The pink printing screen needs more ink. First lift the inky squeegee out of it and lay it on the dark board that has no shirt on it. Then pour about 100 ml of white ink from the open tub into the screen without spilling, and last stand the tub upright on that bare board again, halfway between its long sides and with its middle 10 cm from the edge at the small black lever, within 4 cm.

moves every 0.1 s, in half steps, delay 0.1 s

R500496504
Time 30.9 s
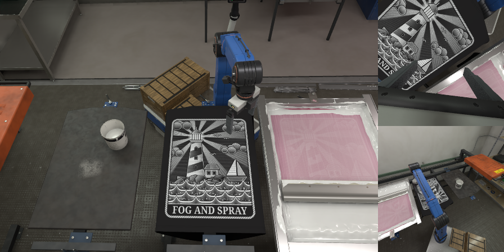C554 R540751436500600499573501568128

R508500497500504498500
R517506488500512496500
R530514477501520492500
R539518470501528488500
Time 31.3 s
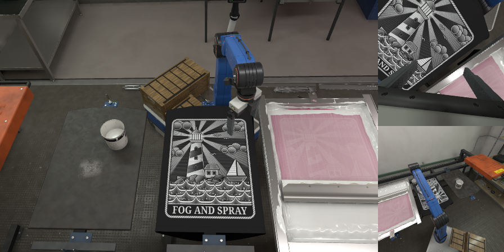C554 R544753433503600500579498562128

R547520463501532486500
R551522461501534486500
R552522461502534484500
R551520463502534484500
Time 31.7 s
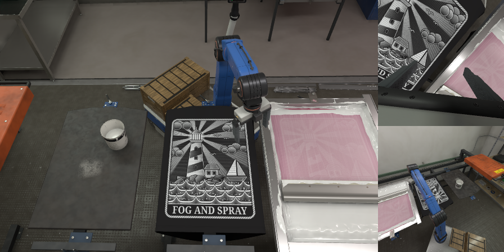C554 R554758424513599499591488540128

R551520465504534484500
R551520467504534484500
R551518467507534485500
R549516469507534485500
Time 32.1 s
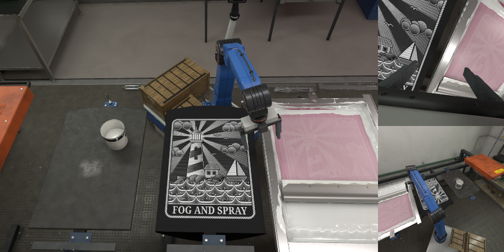C554 R565763416524597499596477516128

R549518467509534485500
R550514473508534483500
R549516471510532483500
R548514473511532485500
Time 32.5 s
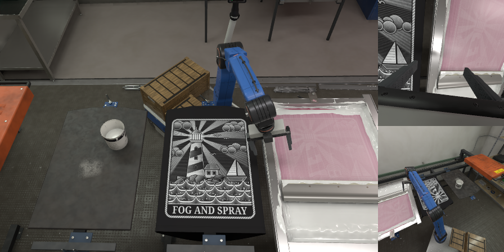C554 R575768409534594498594466490128

R548516473513532485500
R548512475513532485500
R546512476515532487500
R546512476515532487500
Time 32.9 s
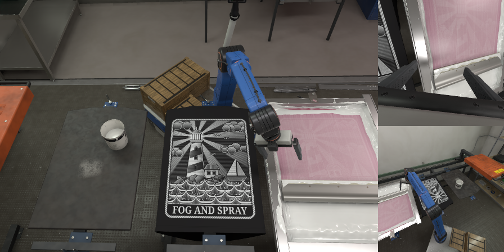C554 R586772403543590499584460464128

R546510478515530485500
R546510478517530484500
R544510478519530486500
R544510476519530486500
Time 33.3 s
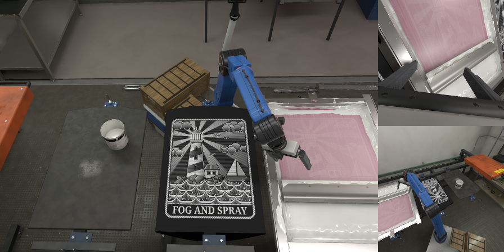C554 R595775397552586499569458441128

R544508478517530486500
R542510478519530486500
R540508480521528488500
R540508480521528488500
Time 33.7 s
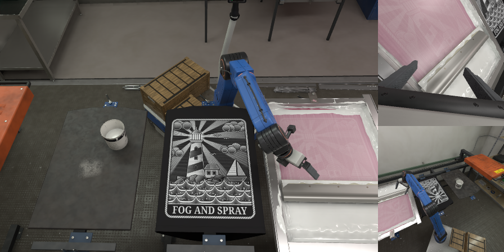C554 R604778392559580499550462422128

R540508482521528486500
R540508480521528486500
R538508480523528488500
R538506482523526488500
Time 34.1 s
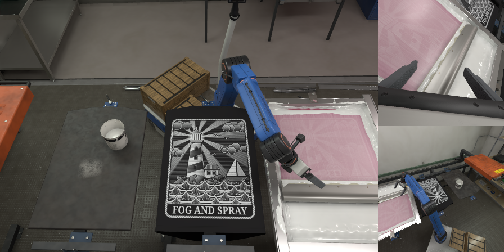C554 R613780387566575499529473408128

R538506480523526488500
R536508480523526488500
R534506481523526488500
R534504483523526488500
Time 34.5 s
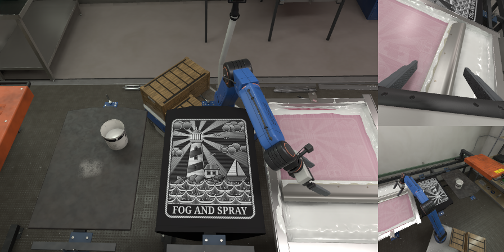C554 R620783382573569498509488401128

R531504485519522490500
R525502490515516493500
R513500493510510495500
hold
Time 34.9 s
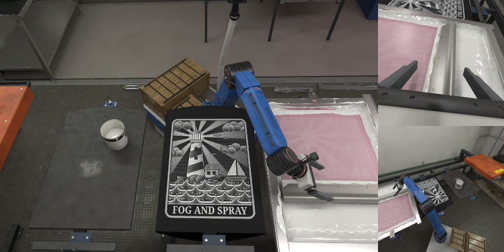C554 R626785379576565497496500400128

R500494502500502498500
hold
hold
R514502503
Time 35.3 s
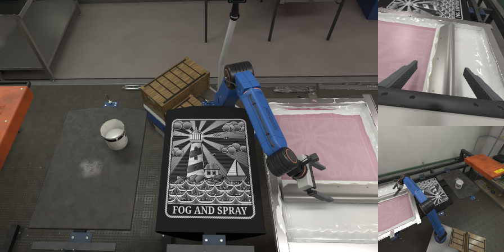C554 R626784379577564496495500400128

R534512499
R554524497
R566532496
R566536498
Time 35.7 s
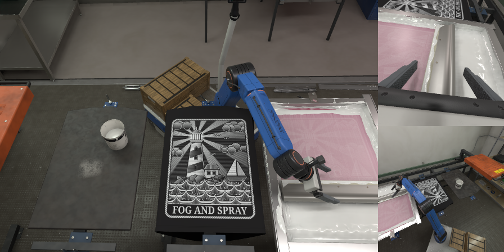C554 R636790378576564497495500400128

R558540498
R540536500
R524532502
R510520503500502500500
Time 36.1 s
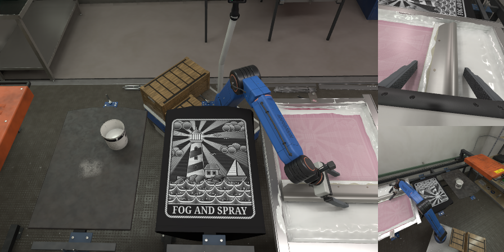C554 R645798377576564496495500400128

R502508502
hold
R500500502500500500460
R500500502502500500460
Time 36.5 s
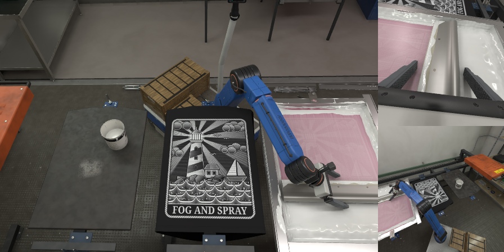C554 R645799377577564495495499400128

R500498502502500500460
hold
R500498504502500502500
R500498502502500502460
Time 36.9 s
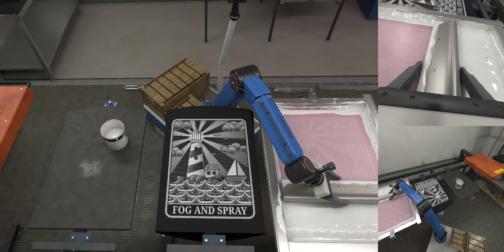C554 R646799377577564495495499400099

R500498502502500502490
R497486506502500502490
R495468511502500502490
R491442515
R490422519
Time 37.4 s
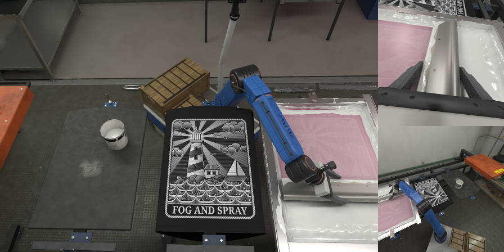C554 R645795379576565496495501400099

R488418519
R490430517
R495454511
R498478504
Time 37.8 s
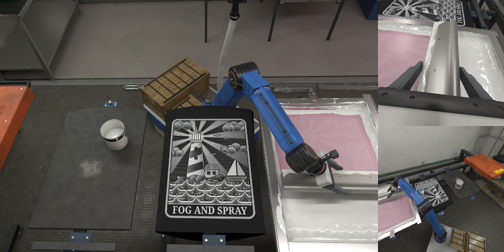C554 R643782382576565496494501400099

hold
hold
hold
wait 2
R499488506498500498500
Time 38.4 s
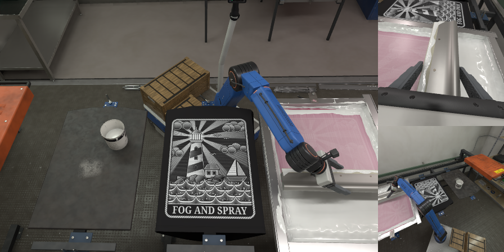C554 R643782381576565496494501400099

hold
hold
hold
hold
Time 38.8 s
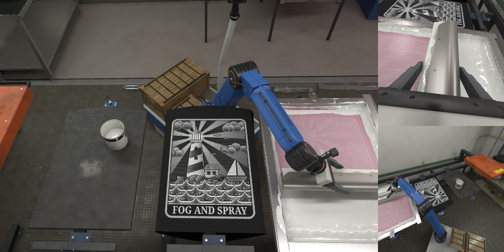C554 R643781382576564496495500400099

R477486508500504500500
R449482511500508500500
R419476516498512498500
R401480518500514500500
R391476518500516500500
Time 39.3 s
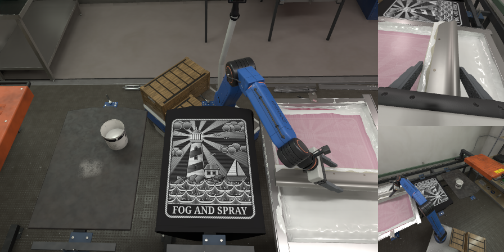C554 R630779384577564490488500401099

R387476517500516502500
R385476513500516502500
R385476511500516502500
R386476507500518500500
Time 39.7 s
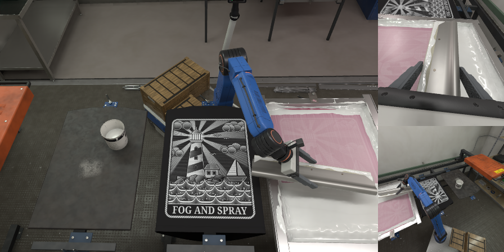C554 R607776387574564481475500403099

R386476503498518500500
R385478499498518502500
R385476497500520502500
R385476495500520500500
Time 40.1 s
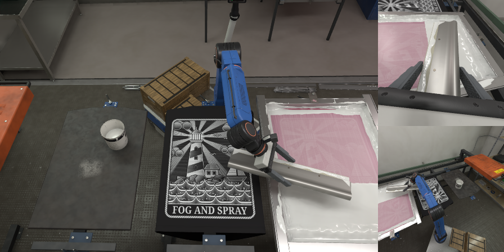C554 R582772387571564471463500407099

R383478497500520500500
R381480499500518500500
R384480501500518500500
R384480503498520502500
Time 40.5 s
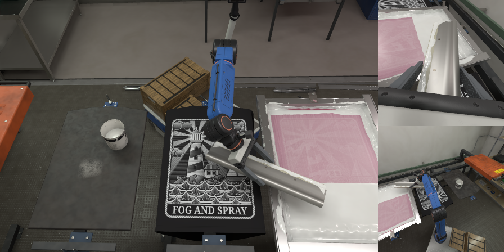C554 R558769386567564462450501414099

R384480507498520502500
R382482509500520500500
R383484511500518500500
R383484515500518502500
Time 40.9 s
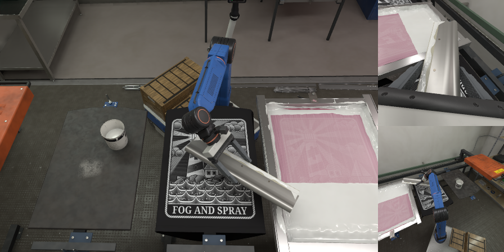C554 R533767387560564452437501422099

R383482517500520502500
R383484519500520500500
R384484523498520500500
R384486527498520500500
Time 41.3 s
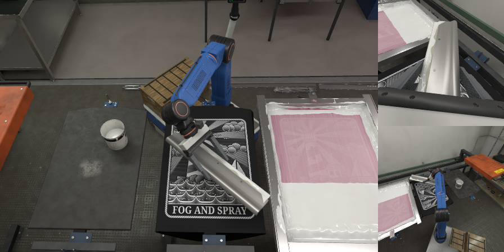C554 R508765391553564445427501431099

R386486531500518502500
R387488533500518502500
R387488537500520500500
R388488543500520500500
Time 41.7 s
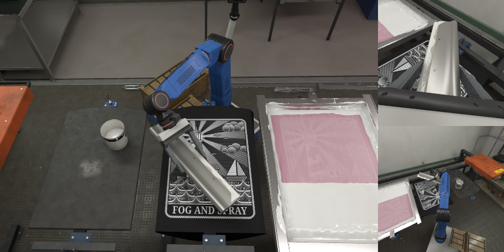C554 R484763398544564437418500442099

R390488547500518500500
R392490549500518500500
R393492552500518502500
R395492556500518502500
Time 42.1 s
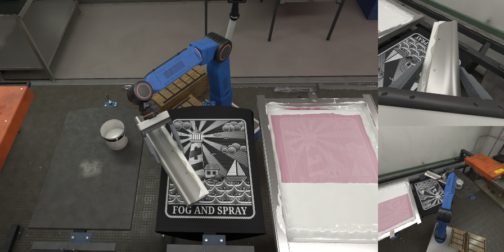C554 R462762407536564432411501454099

R397492560500518500500
R398492564500516500500
R400492566500516502500
R402492570500516502500
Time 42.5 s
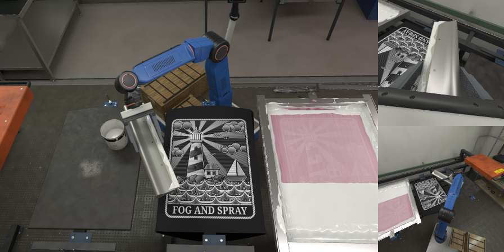C554 R440762420527564428406501465099

R404492571500516500500
R405494573500516500500
R405496573500514500500
R404496571498514500500
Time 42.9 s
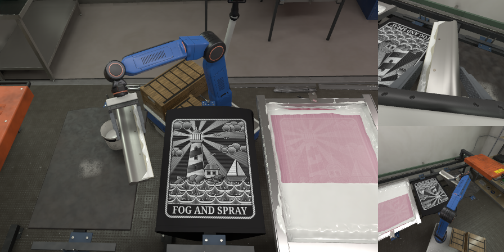C554 R420762435518564426403501477099

R402496570498514502500
R404498569500512502500
R402498568502512500500
R404500565500510500500
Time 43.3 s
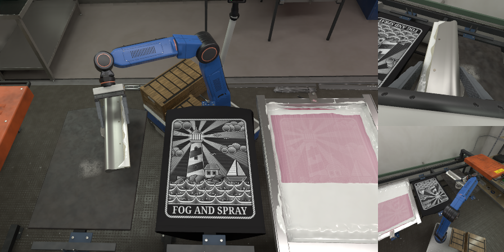C554 R400762450511564424401500485099

R407498561498510500500
R425498551498508500500
R443498538500506502500
R470496521500504502500
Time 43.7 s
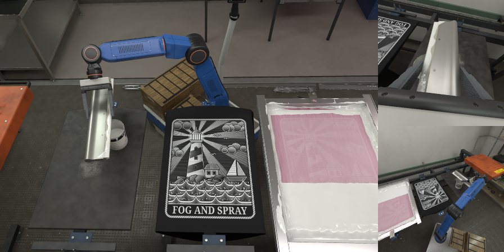C554 R383763461507564424400501492099

R489494509
hold
hold
hold
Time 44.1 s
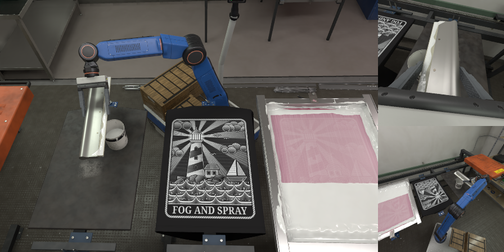C554 R380763462505564424400500493099

hold
R500494502
R502494502
R502494502
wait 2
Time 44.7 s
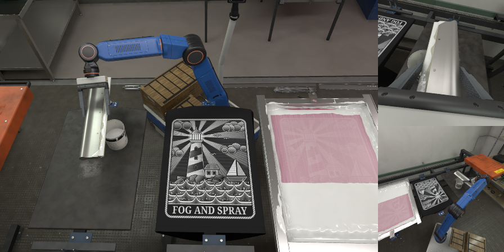C554 R381764462505564424400500493099

R478498498500498500500
R451504493500496500500
R424516485498492500500
R414524482496492500500
R408536479498494500500
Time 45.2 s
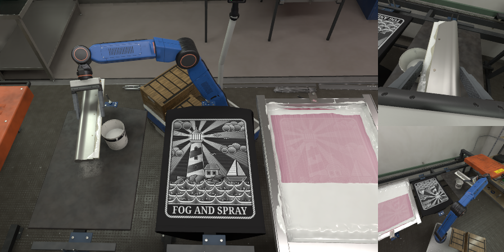C554 R369766460509565424401500488099

R407544477498494500500
R413556476498494500500
R423566477498496500500
R442574479
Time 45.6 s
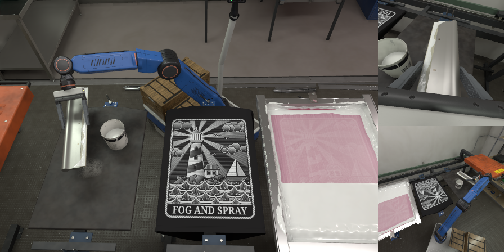C554 R350779454513565425401501483099

R458578484498500502500
R479572490
R493562495500500500500
R502542500500500500500
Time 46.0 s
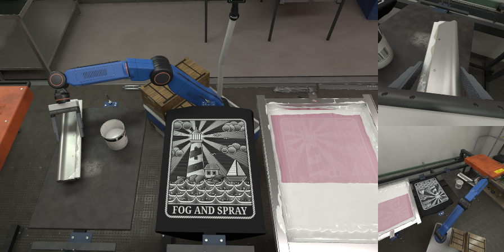C554 R342796451513564424401500483099

R502526502
R502508504
hold
hold
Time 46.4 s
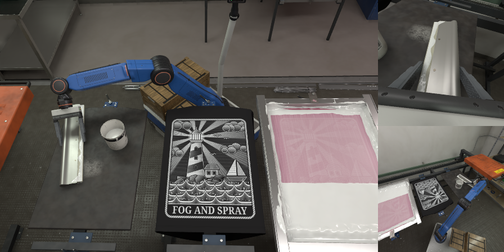C554 R342801450513564424402499483099

R500500502502500498529
hold
hold
hold
R500498502
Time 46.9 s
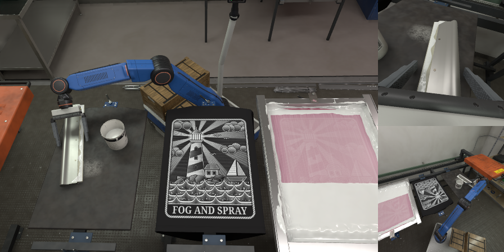C554 R342801450513564425401500483127

R501478508
R504454516500500500500
R508424523498500500500
R516406523494502501500
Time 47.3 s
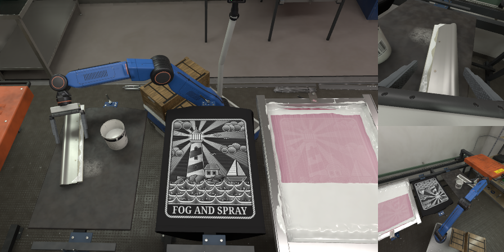C554 R343793453513564425401500483128

R531398509488506503500
R550398493482510504500
R563402482476514504500
R570412477474518504500
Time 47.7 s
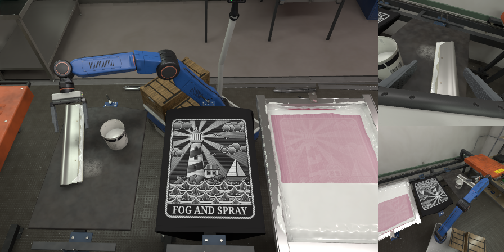C554 R352772452506555417401496490128

R579420482472520505500
R585430490472524505500
R588448500474528502500
R591466511476530502500
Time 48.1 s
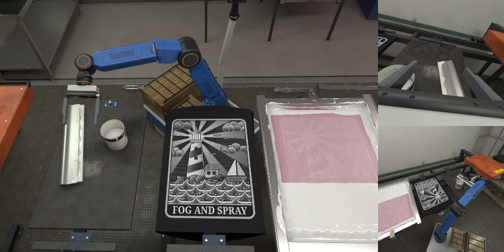C554 R370758449489538408401492508128

R591492525480532500500
R590514536482532498500
R584532540485530495500
R574540541489528495500
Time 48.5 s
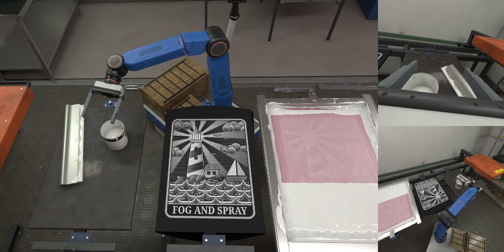C554 R389761455468524408405496532128

R560536536494522497500
R543528528496516496500
R522516518498508498500
hold
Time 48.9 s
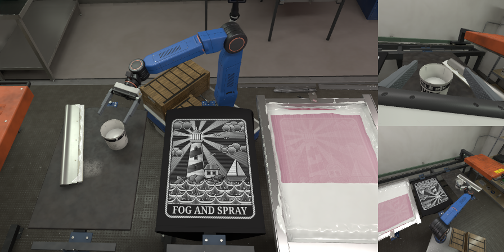C554 R398767460457521412410500544128

hold
hold
hold
R500496502
R500506498
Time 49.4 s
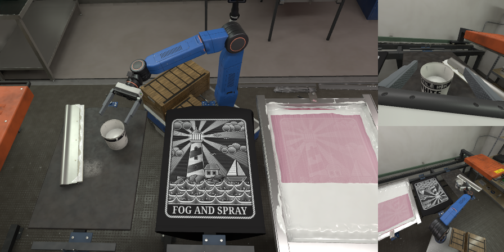C554 R398768460458521412410500543128

R501522494
R501540486
R500552476
R493558469
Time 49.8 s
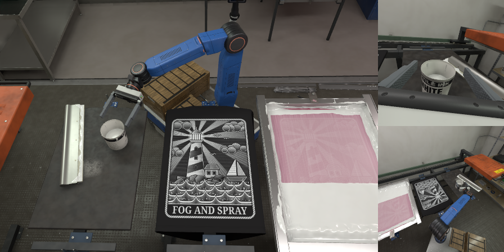C554 R398774458458521412410500543128

R487554467
R485550465
R483546466
R485538469
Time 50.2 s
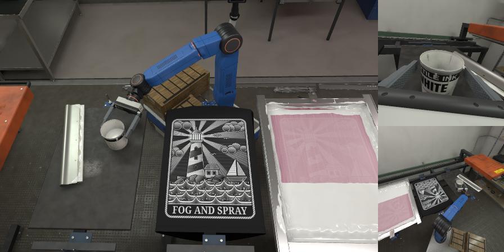C554 R395786450458521412410500543128

R488528475
R491514485
R495504494
hold
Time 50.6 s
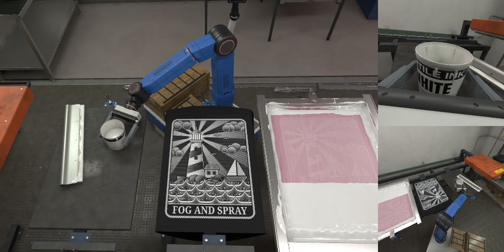C554 R393792445458521412410500543128

hold
R500496502500502500460
R500496502500502500460
R500496502500500500460
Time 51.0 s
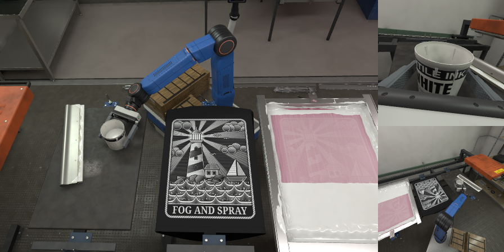C554 R393792445457521412410500544122

R500496502500500500460
R500496502498500500490
R500496502498500500490
R500486504500500500490
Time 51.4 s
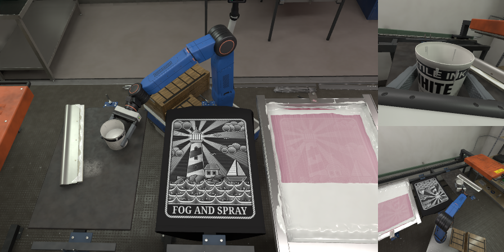C554 R393792445457521412410500544104

R500468504
R500444504
R500428502
R500428502
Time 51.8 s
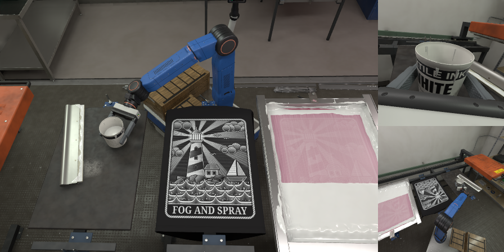C554 R393783445457521412410500544104

R500438504
R500456504
R500476504
hold
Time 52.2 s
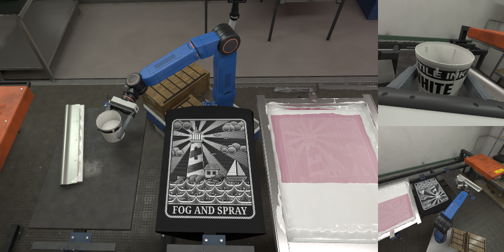C554 R393775445457521412410500544104

hold
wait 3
R498496504
hold
hold
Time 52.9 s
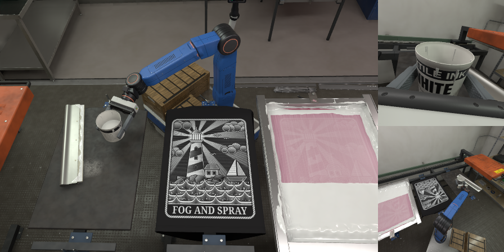C554 R393775445457521412410500544104

hold
R521492492500496498500
R546488479500492498500
R573486467502490500500
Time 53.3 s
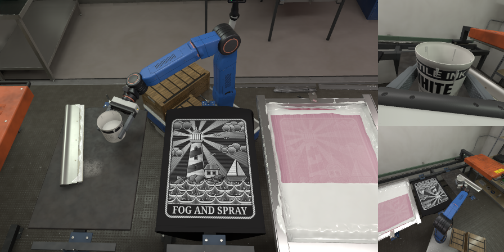C554 R397774442459521411409500542104

R589484459504486500500
R598484456504484498500
R602484456502484498500
R604482456502484498500
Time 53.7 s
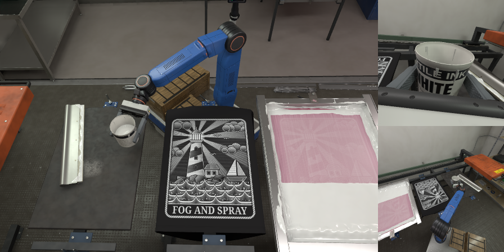C554 R417772433468524408406500533104

R606482458502482498500
R607484460504482498500
R607484462504482500500
R609482463502482500500
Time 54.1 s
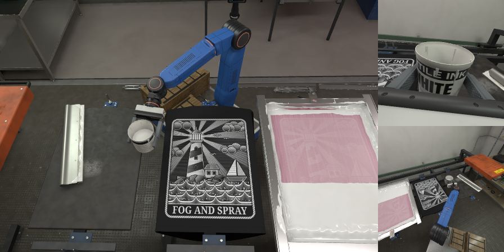C554 R439769423479526406402500521104

R609482467502482498500
R610482471502482498500
R612480475502482500500
R612480477502482500500
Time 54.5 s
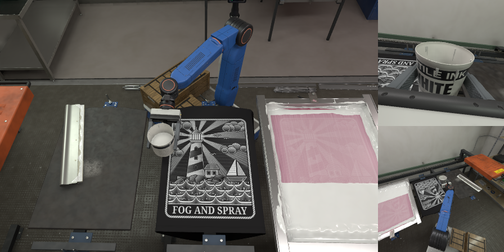C554 R463767416491527404400501510104

R613480481502482500500
R613480485502482500500
R613480487502482500500
R616478491502480500500
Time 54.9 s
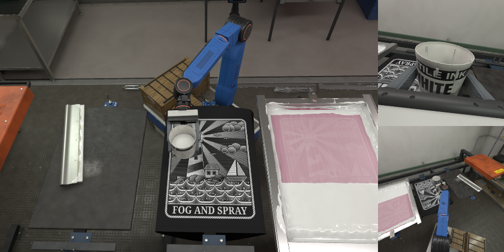C554 R486764411502529404400501498104

R614480493500480500500
R614478497500482500500
R617478501500482500500
R615478503500480500500
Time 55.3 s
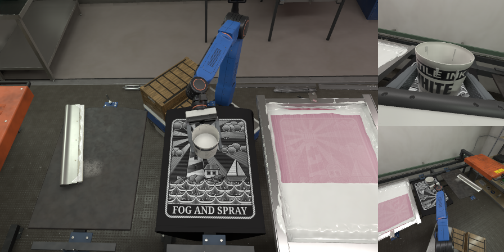C554 R511761409514530405401500486104

R615478507500480500500
R615478509500480500500
R616478513500480500500
R614478515500480500500
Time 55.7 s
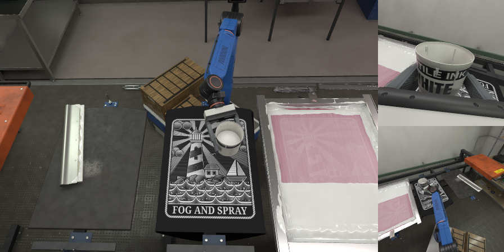C554 R535757410526530408404500473104

R614478517498480500500
R615478521498480500500
R613478523498480502500
R613476527496478504500
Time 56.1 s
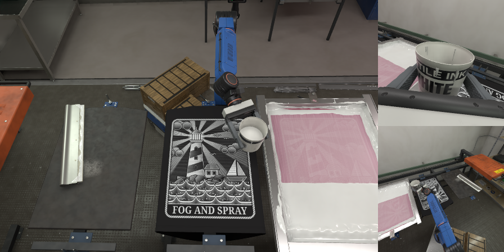C554 R559754414538529412408499460104

R611478530494476505500
R610476534491476509500
R610476536489476513500
R608476538485474515500
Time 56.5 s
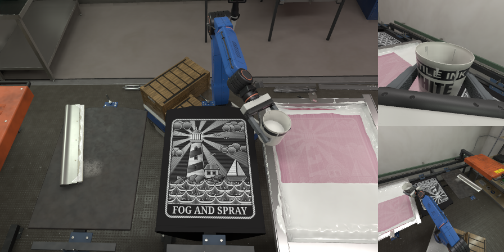C554 R582750419549527417416490447104

R606480540482474518500
R600480541480474520500
R594478541476476518500
R590478540473476517500
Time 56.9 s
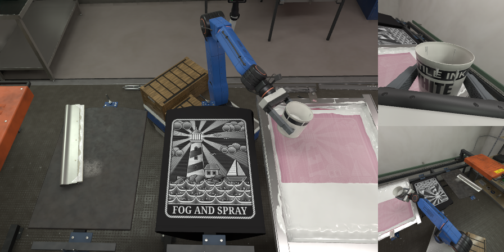C554 R604746427560523423429470436104

R586480542471478517500
R584480542471478515500
R582478542469480513500
R578480539469480513500
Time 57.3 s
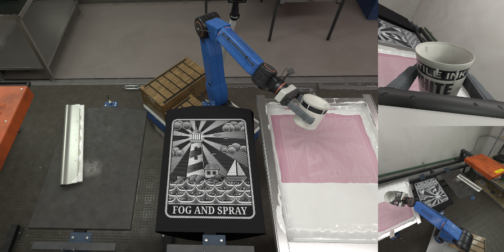C554 R622743435568515428443449435104

R572480537471482513500
R557482533477484510500
R543484526477488510500
R524488516457488530500
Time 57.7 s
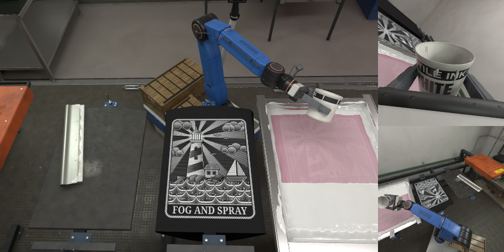C554 R634741441575509434455433440104

R509494507435490552500
R500494502424492564500
R500496502422492566500
R500496502422492566500
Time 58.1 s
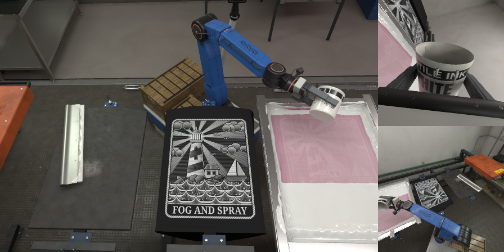C554 R635740441575508435495402483104

R500496502422492566500
R500496504422492568500
R498496504424492566500
R498496502435492554500
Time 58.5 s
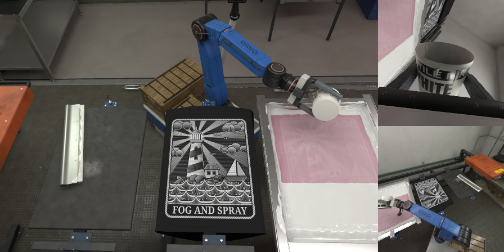C554 R635740441575508435542417538104

R498496502450494543500
R500494502470498525500
hold
hold
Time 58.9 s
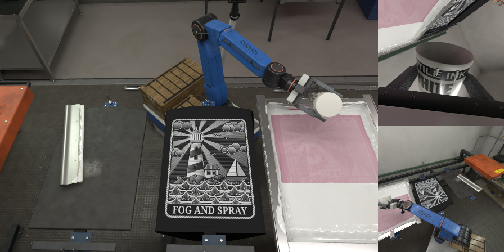C554 R635740441575508435555439556104

R498496504498500500500
hold
hold
R500494502
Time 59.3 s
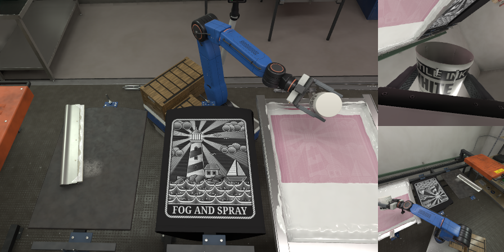C554 R635741441575508435555439556104

hold
hold
hold
R500494504498500500500
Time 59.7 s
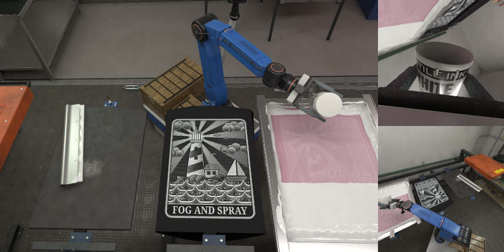C554 R635740441575508435555439556104

R500494504496500502500
hold
R498494502496500502500
R498494502496498502500
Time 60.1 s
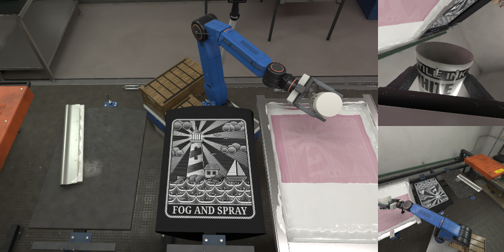C554 R635740441575508434556441558104

R500496504496498502500
R500496504496500502500
hold
R498494502496500502500
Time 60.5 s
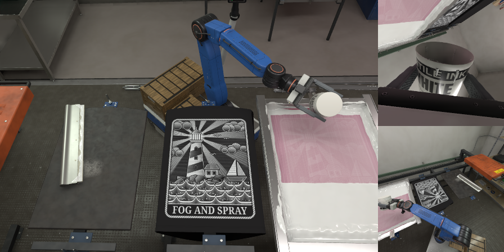C554 R635741441575507435557443559104

R500494502496500504500
hold
R500494504496500502500
hold
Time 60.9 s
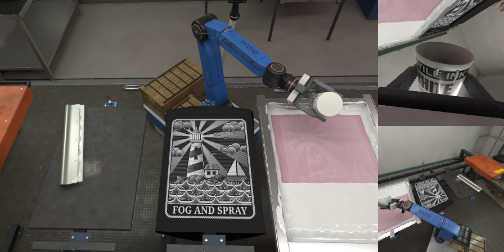C554 R636740441575508435558445560104

R498494504496500502500
R498494502496500502500
R498494502496498502500
R500496502496498502500
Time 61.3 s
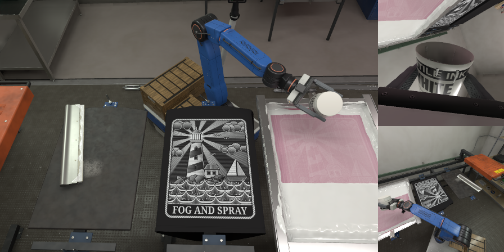C554 R635740441575508435559447562104

R500496504496500502500
hold
R498494504496500502500
R500494502496500504500
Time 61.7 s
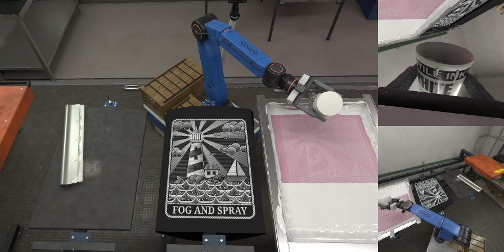C554 R635741441575507435559449563104

R500494502496500504500
hold
R498494504496500500500
R498494504496500502500
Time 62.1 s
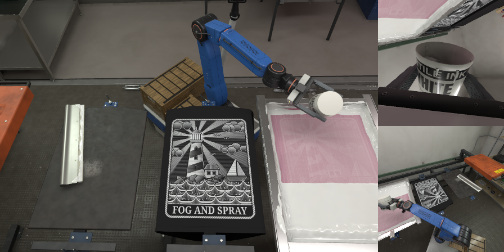C554 R635741441575508435560452564104

R500494504496500502500
R500494502496500502500
R500496502496498502500
R498494502496498502500
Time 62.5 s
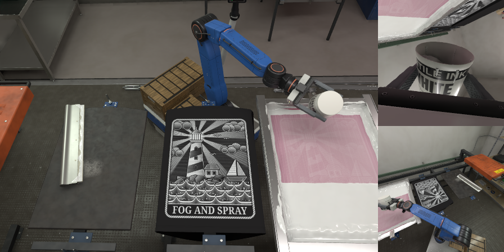C554 R635741441575508435561454565104

R498494504496500502500
hold
R500496504496500502500
R500496502496500504500
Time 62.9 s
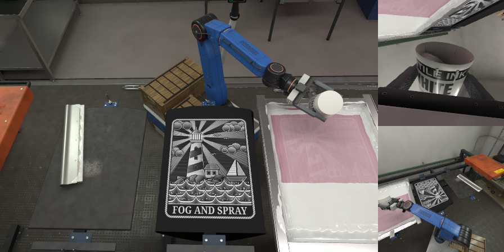C554 R635741441575507435561457566104

R500494502
R500494502496500502500
hold
R498494504496500502500
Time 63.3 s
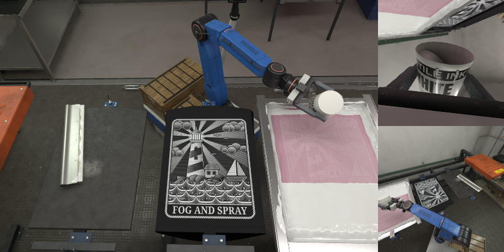C554 R635741441575508435562459567104

R498494504496500502500
R500494504496498502500
R500496502496498502500
R498494502496500502500
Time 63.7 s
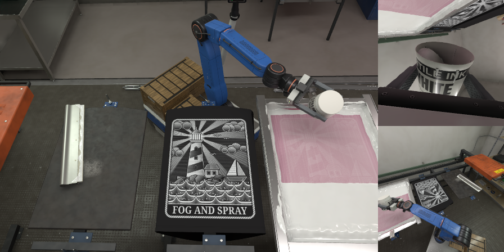C554 R635741441576508435562461568104

R498494502496500502500
R500494504496500502500
R500494504496500502500
R500494504496500502500
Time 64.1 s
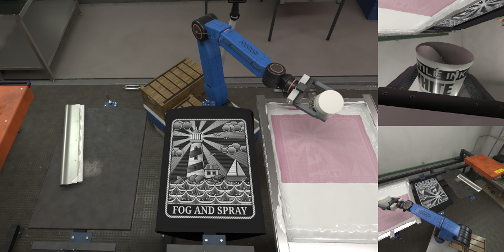C554 R635741441575508435563464569104

R500494502496500502500
R500496502496500502500
hold
R498494504496500502500
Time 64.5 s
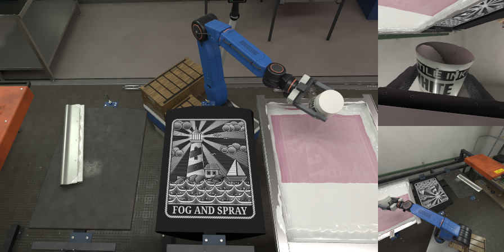C554 R636741441575507435564466569104

R498494504496500504500
hold
R500494502496500502500
R500494502496498502500
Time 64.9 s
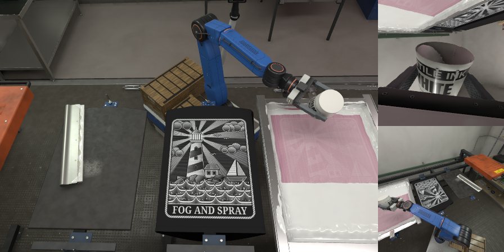C554 R635741441575508434564469570104

R500494502496498502500
R498494504496500502500
hold
R500494504496500502500
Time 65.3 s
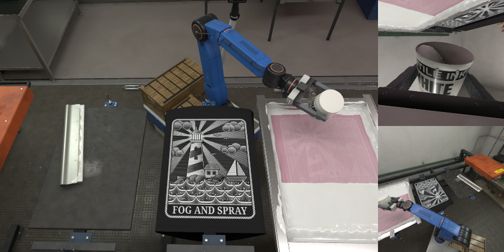C554 R635740441575508435564471571104

hold
R500494502498500502500
R498494502
hold
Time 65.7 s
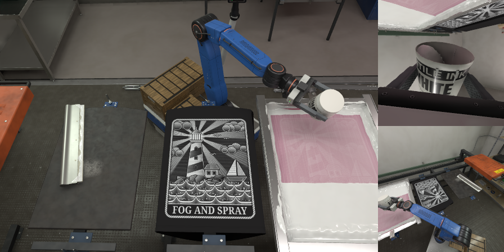C554 R635740441575508435565473571104

hold
hold
hold
hold
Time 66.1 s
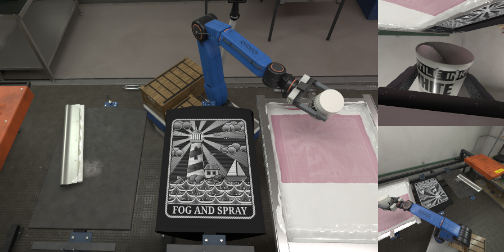C554 R635740441575508435565473571104

hold
hold
R500494504498500500500
R500494504496500502500
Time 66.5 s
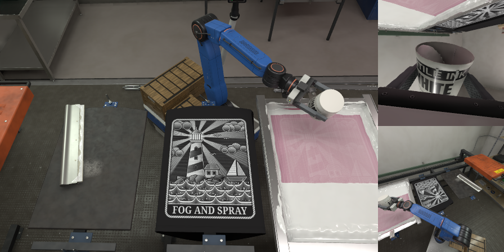C554 R635740441575508435565473571104

R498496502494500505500
R498496502
R500494504496498502500
R500494504494498503500
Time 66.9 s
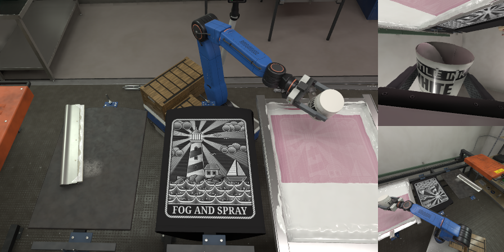C554 R635741441575508435565477572104

R500494502494500505500
hold
R498494504496500502500
R498494504494500503500
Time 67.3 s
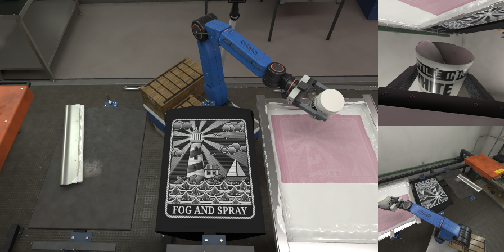C554 R635741441575508435565480573104

R498494504494500503500
R500496502496500502500
R500496502496498504500
hold
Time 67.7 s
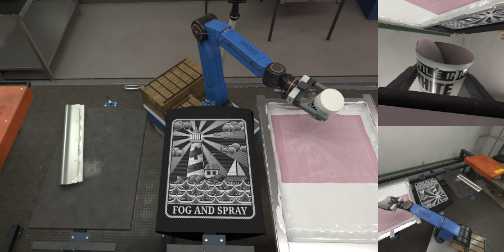C554 R635741441575508435565484574104

R500494504498500502500
hold
R498494502498500500500
R498494502
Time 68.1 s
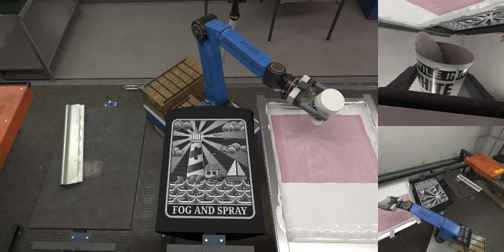C554 R635741441575508435566485574104

hold
hold
hold
hold
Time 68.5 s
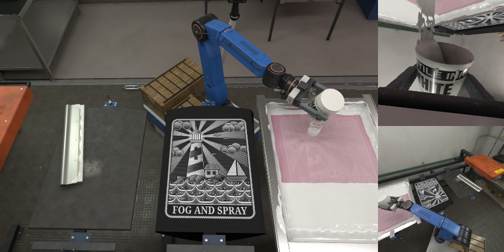C554 R635741441576508435565485574104

hold
hold
hold
hold
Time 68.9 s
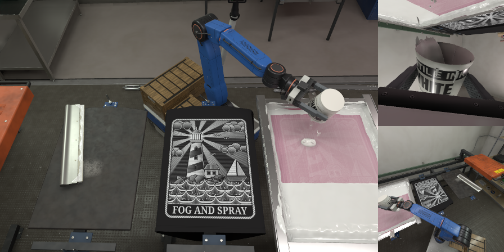C554 R635741441576508435565485574104

hold
hold
hold
hold
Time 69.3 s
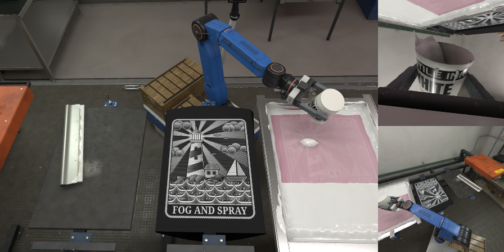C554 R635741441576508435565485574104

hold
hold
hold
hold
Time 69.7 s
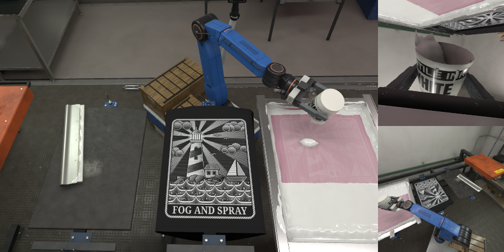C554 R635741441576508435565485574104

hold
hold
hold
hold
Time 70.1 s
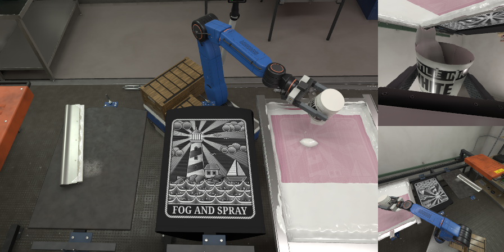C554 R635741441576508435565485574104

hold
hold
hold
hold
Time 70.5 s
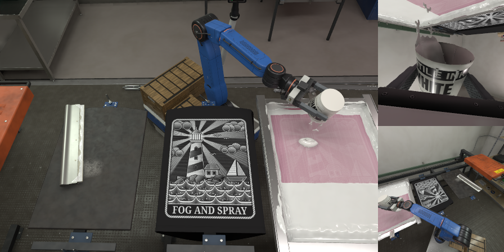C554 R635741441576508435565485574104

hold
hold
hold
hold
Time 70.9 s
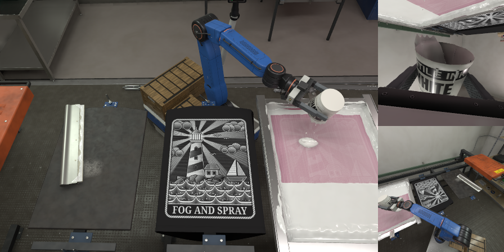C554 R635741441576508435565485574104

hold
hold
hold
hold
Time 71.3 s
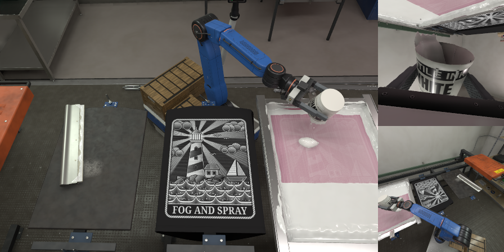C554 R635741441576508435565485574104

hold
hold
hold
hold
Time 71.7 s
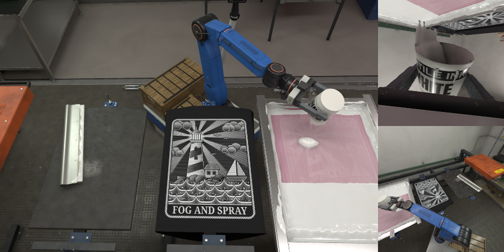C554 R635741441576508435565485574104

hold
hold
hold
hold
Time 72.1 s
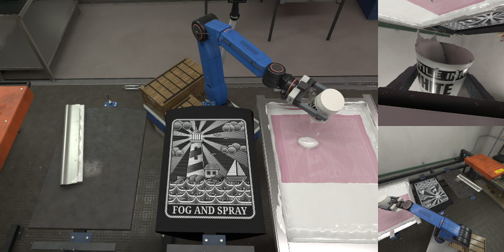C554 R635741441576508435565485574104

hold
hold
hold
hold
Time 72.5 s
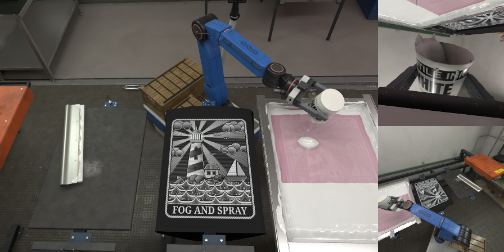C554 R635741441576508435565485574104

hold
hold
hold
hold
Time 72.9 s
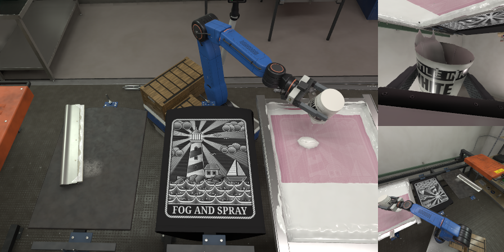C554 R635741441576508435565485574104

hold
hold
hold
hold
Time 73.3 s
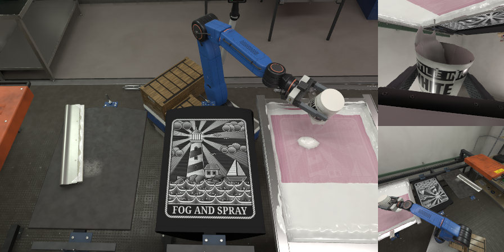C554 R635741441576508435565485574104

hold
hold
hold
hold
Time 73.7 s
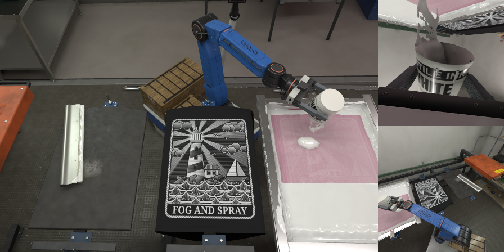C554 R635741441576508435565485574104

hold
hold
hold
hold
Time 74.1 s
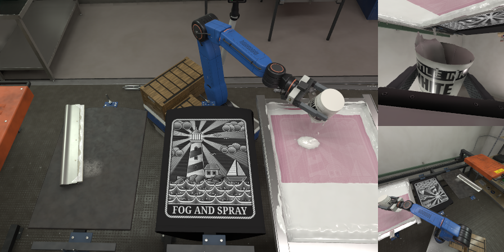C554 R635741441576508435565485574104

hold
R500494504472498523500
R500494504444494546500
R500494504431492557500
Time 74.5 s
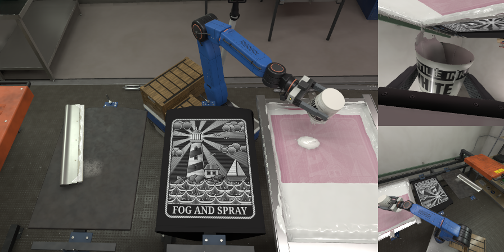C554 R635740441575508435564511576104

R498496502429494559500
R498496502428494561500
R500494502426492561500
R500494502426492561500
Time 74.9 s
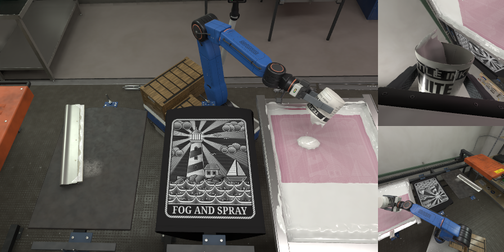C554 R635740441575508435541572556104

R498496504428492561500
R498496504430492563500
R500496502432492565500
R500498502434494569500
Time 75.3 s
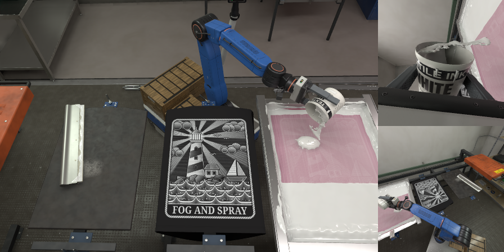C554 R635741441575510435495599510104

R498500502436494570500
R496500502439492572500
R496498500440492570500
R496496500447494559500
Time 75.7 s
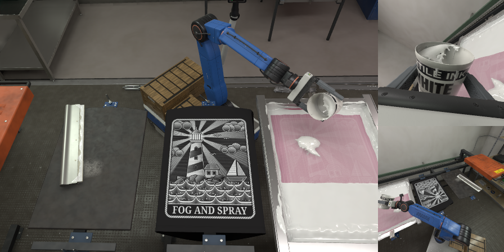C554 R635741441571519432446577466104

R498496500458496544500
R498494502476498524500
hold
hold
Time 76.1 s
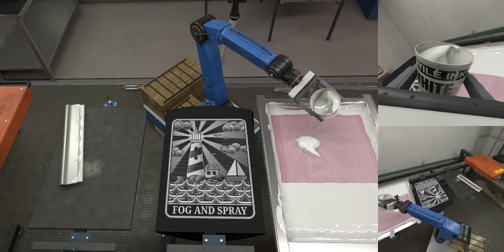C554 R635741441568521429433556452104

R500496504500500500500
hold
hold
R498494502
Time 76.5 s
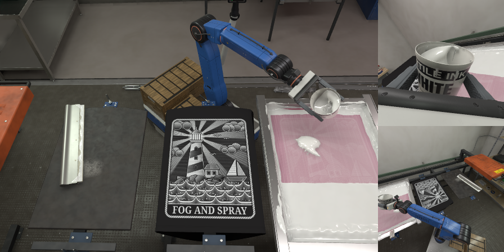C554 R635742441568521429432556452104

hold
hold
hold
hold
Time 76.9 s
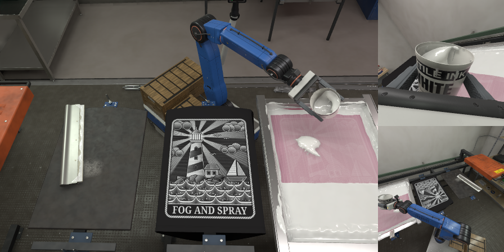C554 R635741441568521429432556452104

hold
hold
hold
R487498495495502507500
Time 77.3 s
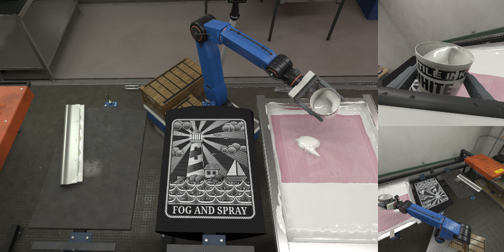C554 R635741441568521429432556452104

R473500487491504515500
R456502478488506523500
R443504469485508528500
R432506464483512530500
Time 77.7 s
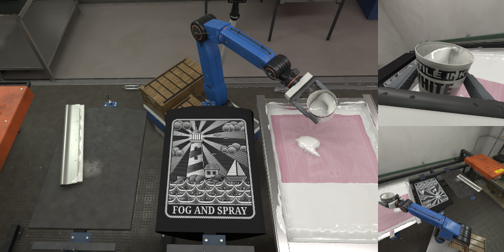C554 R626743436561525425423540450104

R426506461483514532500
R416506460485516534500
R405508457485518532500
R395508456489520527500
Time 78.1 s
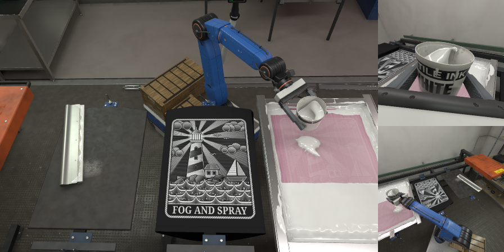C554 R609745427547529416412515456104

R387510457492524523500
R382508461496526518500
R380508465497528512500
R381508471499528506500
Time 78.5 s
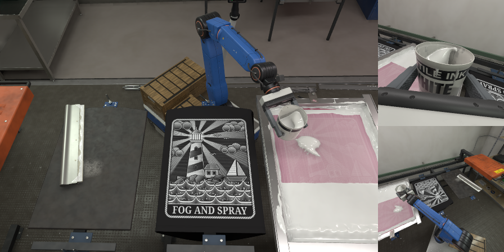C554 R586748419528531409404501471104

R379510473500530504500
R377510476502530502500
R377508480502530500500
R378508484502532500500
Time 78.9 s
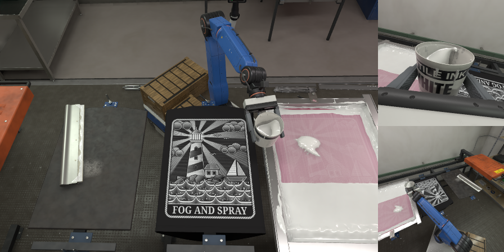C554 R560751413509532406400500491104

R378508488502532500500
R376510490502532500500
R375510496500532500500
R375510500500532500500
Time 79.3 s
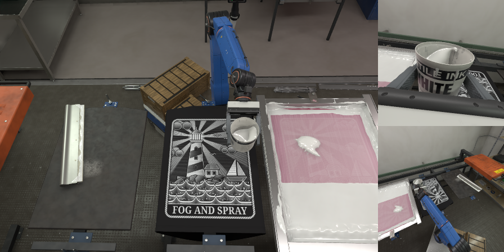C554 R535754411488533406401500513104

R376508504500532500500
R376508506500532500500
R376508510500532500500
R379508514500532500500
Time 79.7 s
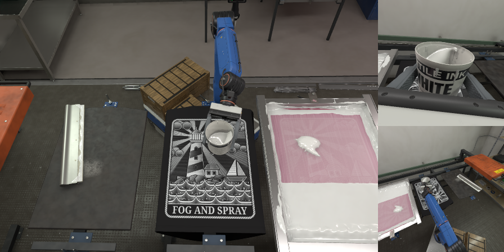C554 R509757411468533411406500534104

R379508518500532502500
R380508522500532502500
R378508524500530500500
R380508528498530500500
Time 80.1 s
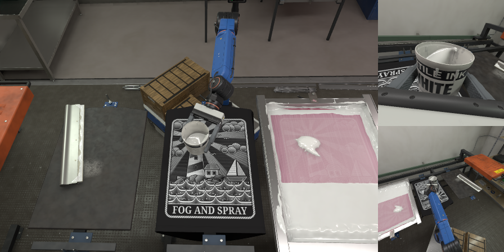C554 R484760415450534420415500553104

R380506532498530502500
R383506535498532502500
R383508537498530502500
R385506541498530502500
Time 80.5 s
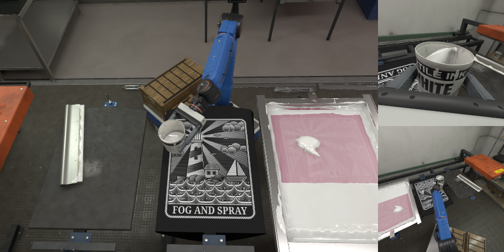C554 R459763421434532432428499569104

R386506545498530502500
R388506549498530502500
R390506551498528502500
R393504554498528504500
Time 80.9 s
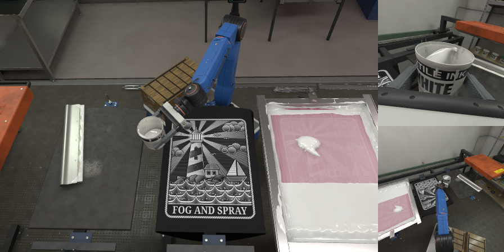C554 R435765431422531446443499582104

R393506556498528504500
R395506562498526504500
R398506566498526502500
R400506568498526504500
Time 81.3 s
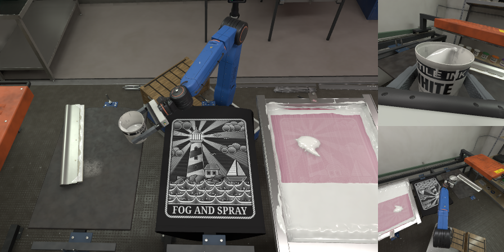C554 R413768443413529461459499591104

R402506570498526504500
R405508573496526504500
R407508577496526504500
R411512581498524504500
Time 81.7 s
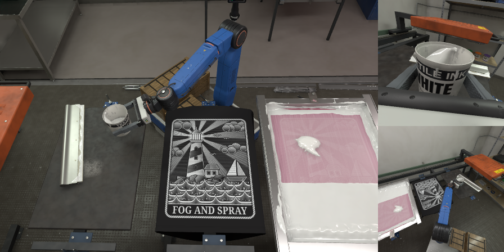C554 R393770458406526477476499597104

R413514583498524504500
R416516584499524506500
R419522582499522506500
R431538575498520504500
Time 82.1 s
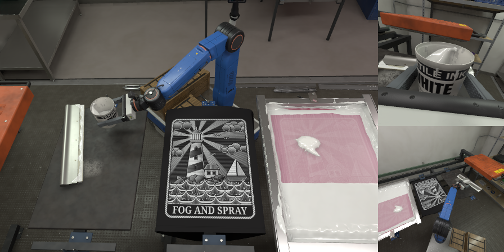C554 R375774475403522492491499600104

R446556561498516502500
R469564537498510502500
R489562515
R500548504
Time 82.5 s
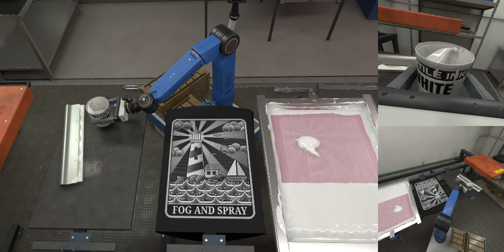C554 R368787483402521499499500600104

R502532502
R500514504
R500502504
hold
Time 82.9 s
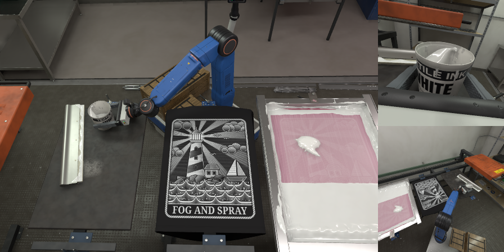C554 R368792483402521499499500600104

hold
R500500502500500500524
hold
hold
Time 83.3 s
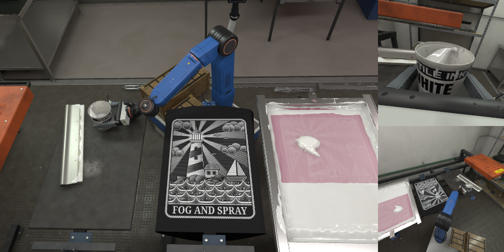C554 R368792483402521499499500600104

hold
hold
hold
R508494503
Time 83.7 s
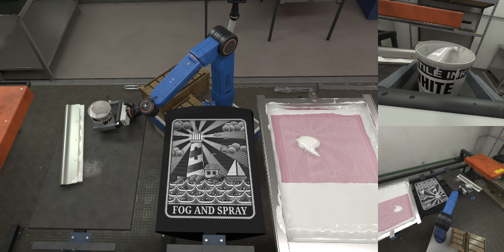C554 R368792483402521499499500600128

R524490504
R545488504
R560486502
R571480503
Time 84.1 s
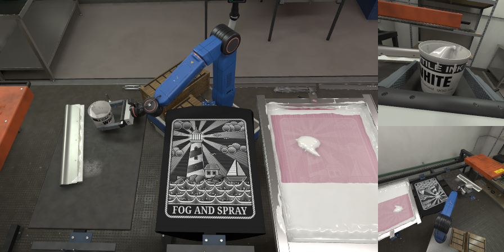C554 R376791483402521499499500600128

R577474505
R575468505
R571464503
R558464502
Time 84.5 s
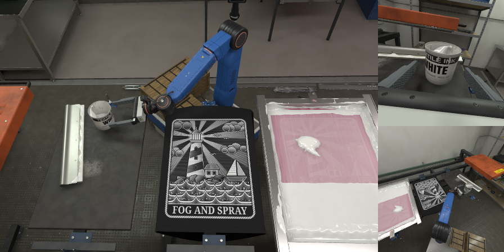C554 R392785483402521499499500600128

R547470504
R528480503
R512488503
hold
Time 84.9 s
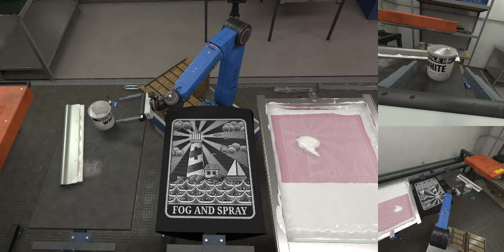C554 R399781483402521499499500600128

hold
hold
hold
hold
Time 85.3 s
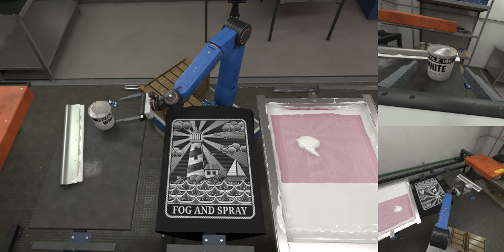C554 R399781483402521499499500600128

hold
hold
hold
hold
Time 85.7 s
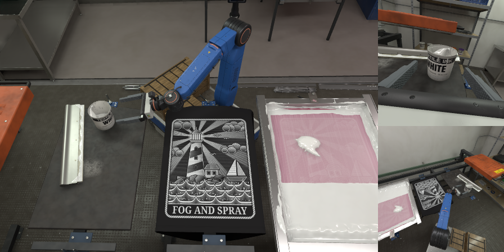C554 R399781483402521499499500600128

hold
hold
hold
hold
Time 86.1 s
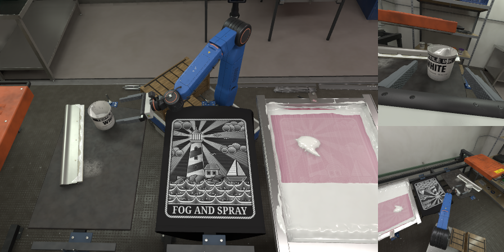C554 R399781483402521499499500600128

hold
hold
hold
hold
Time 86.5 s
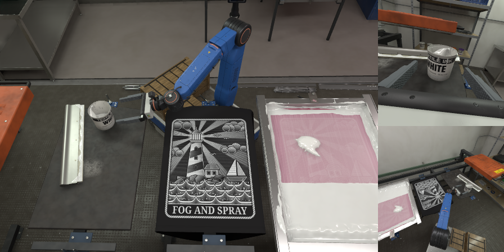C554 R399781483402521499499500600128

done
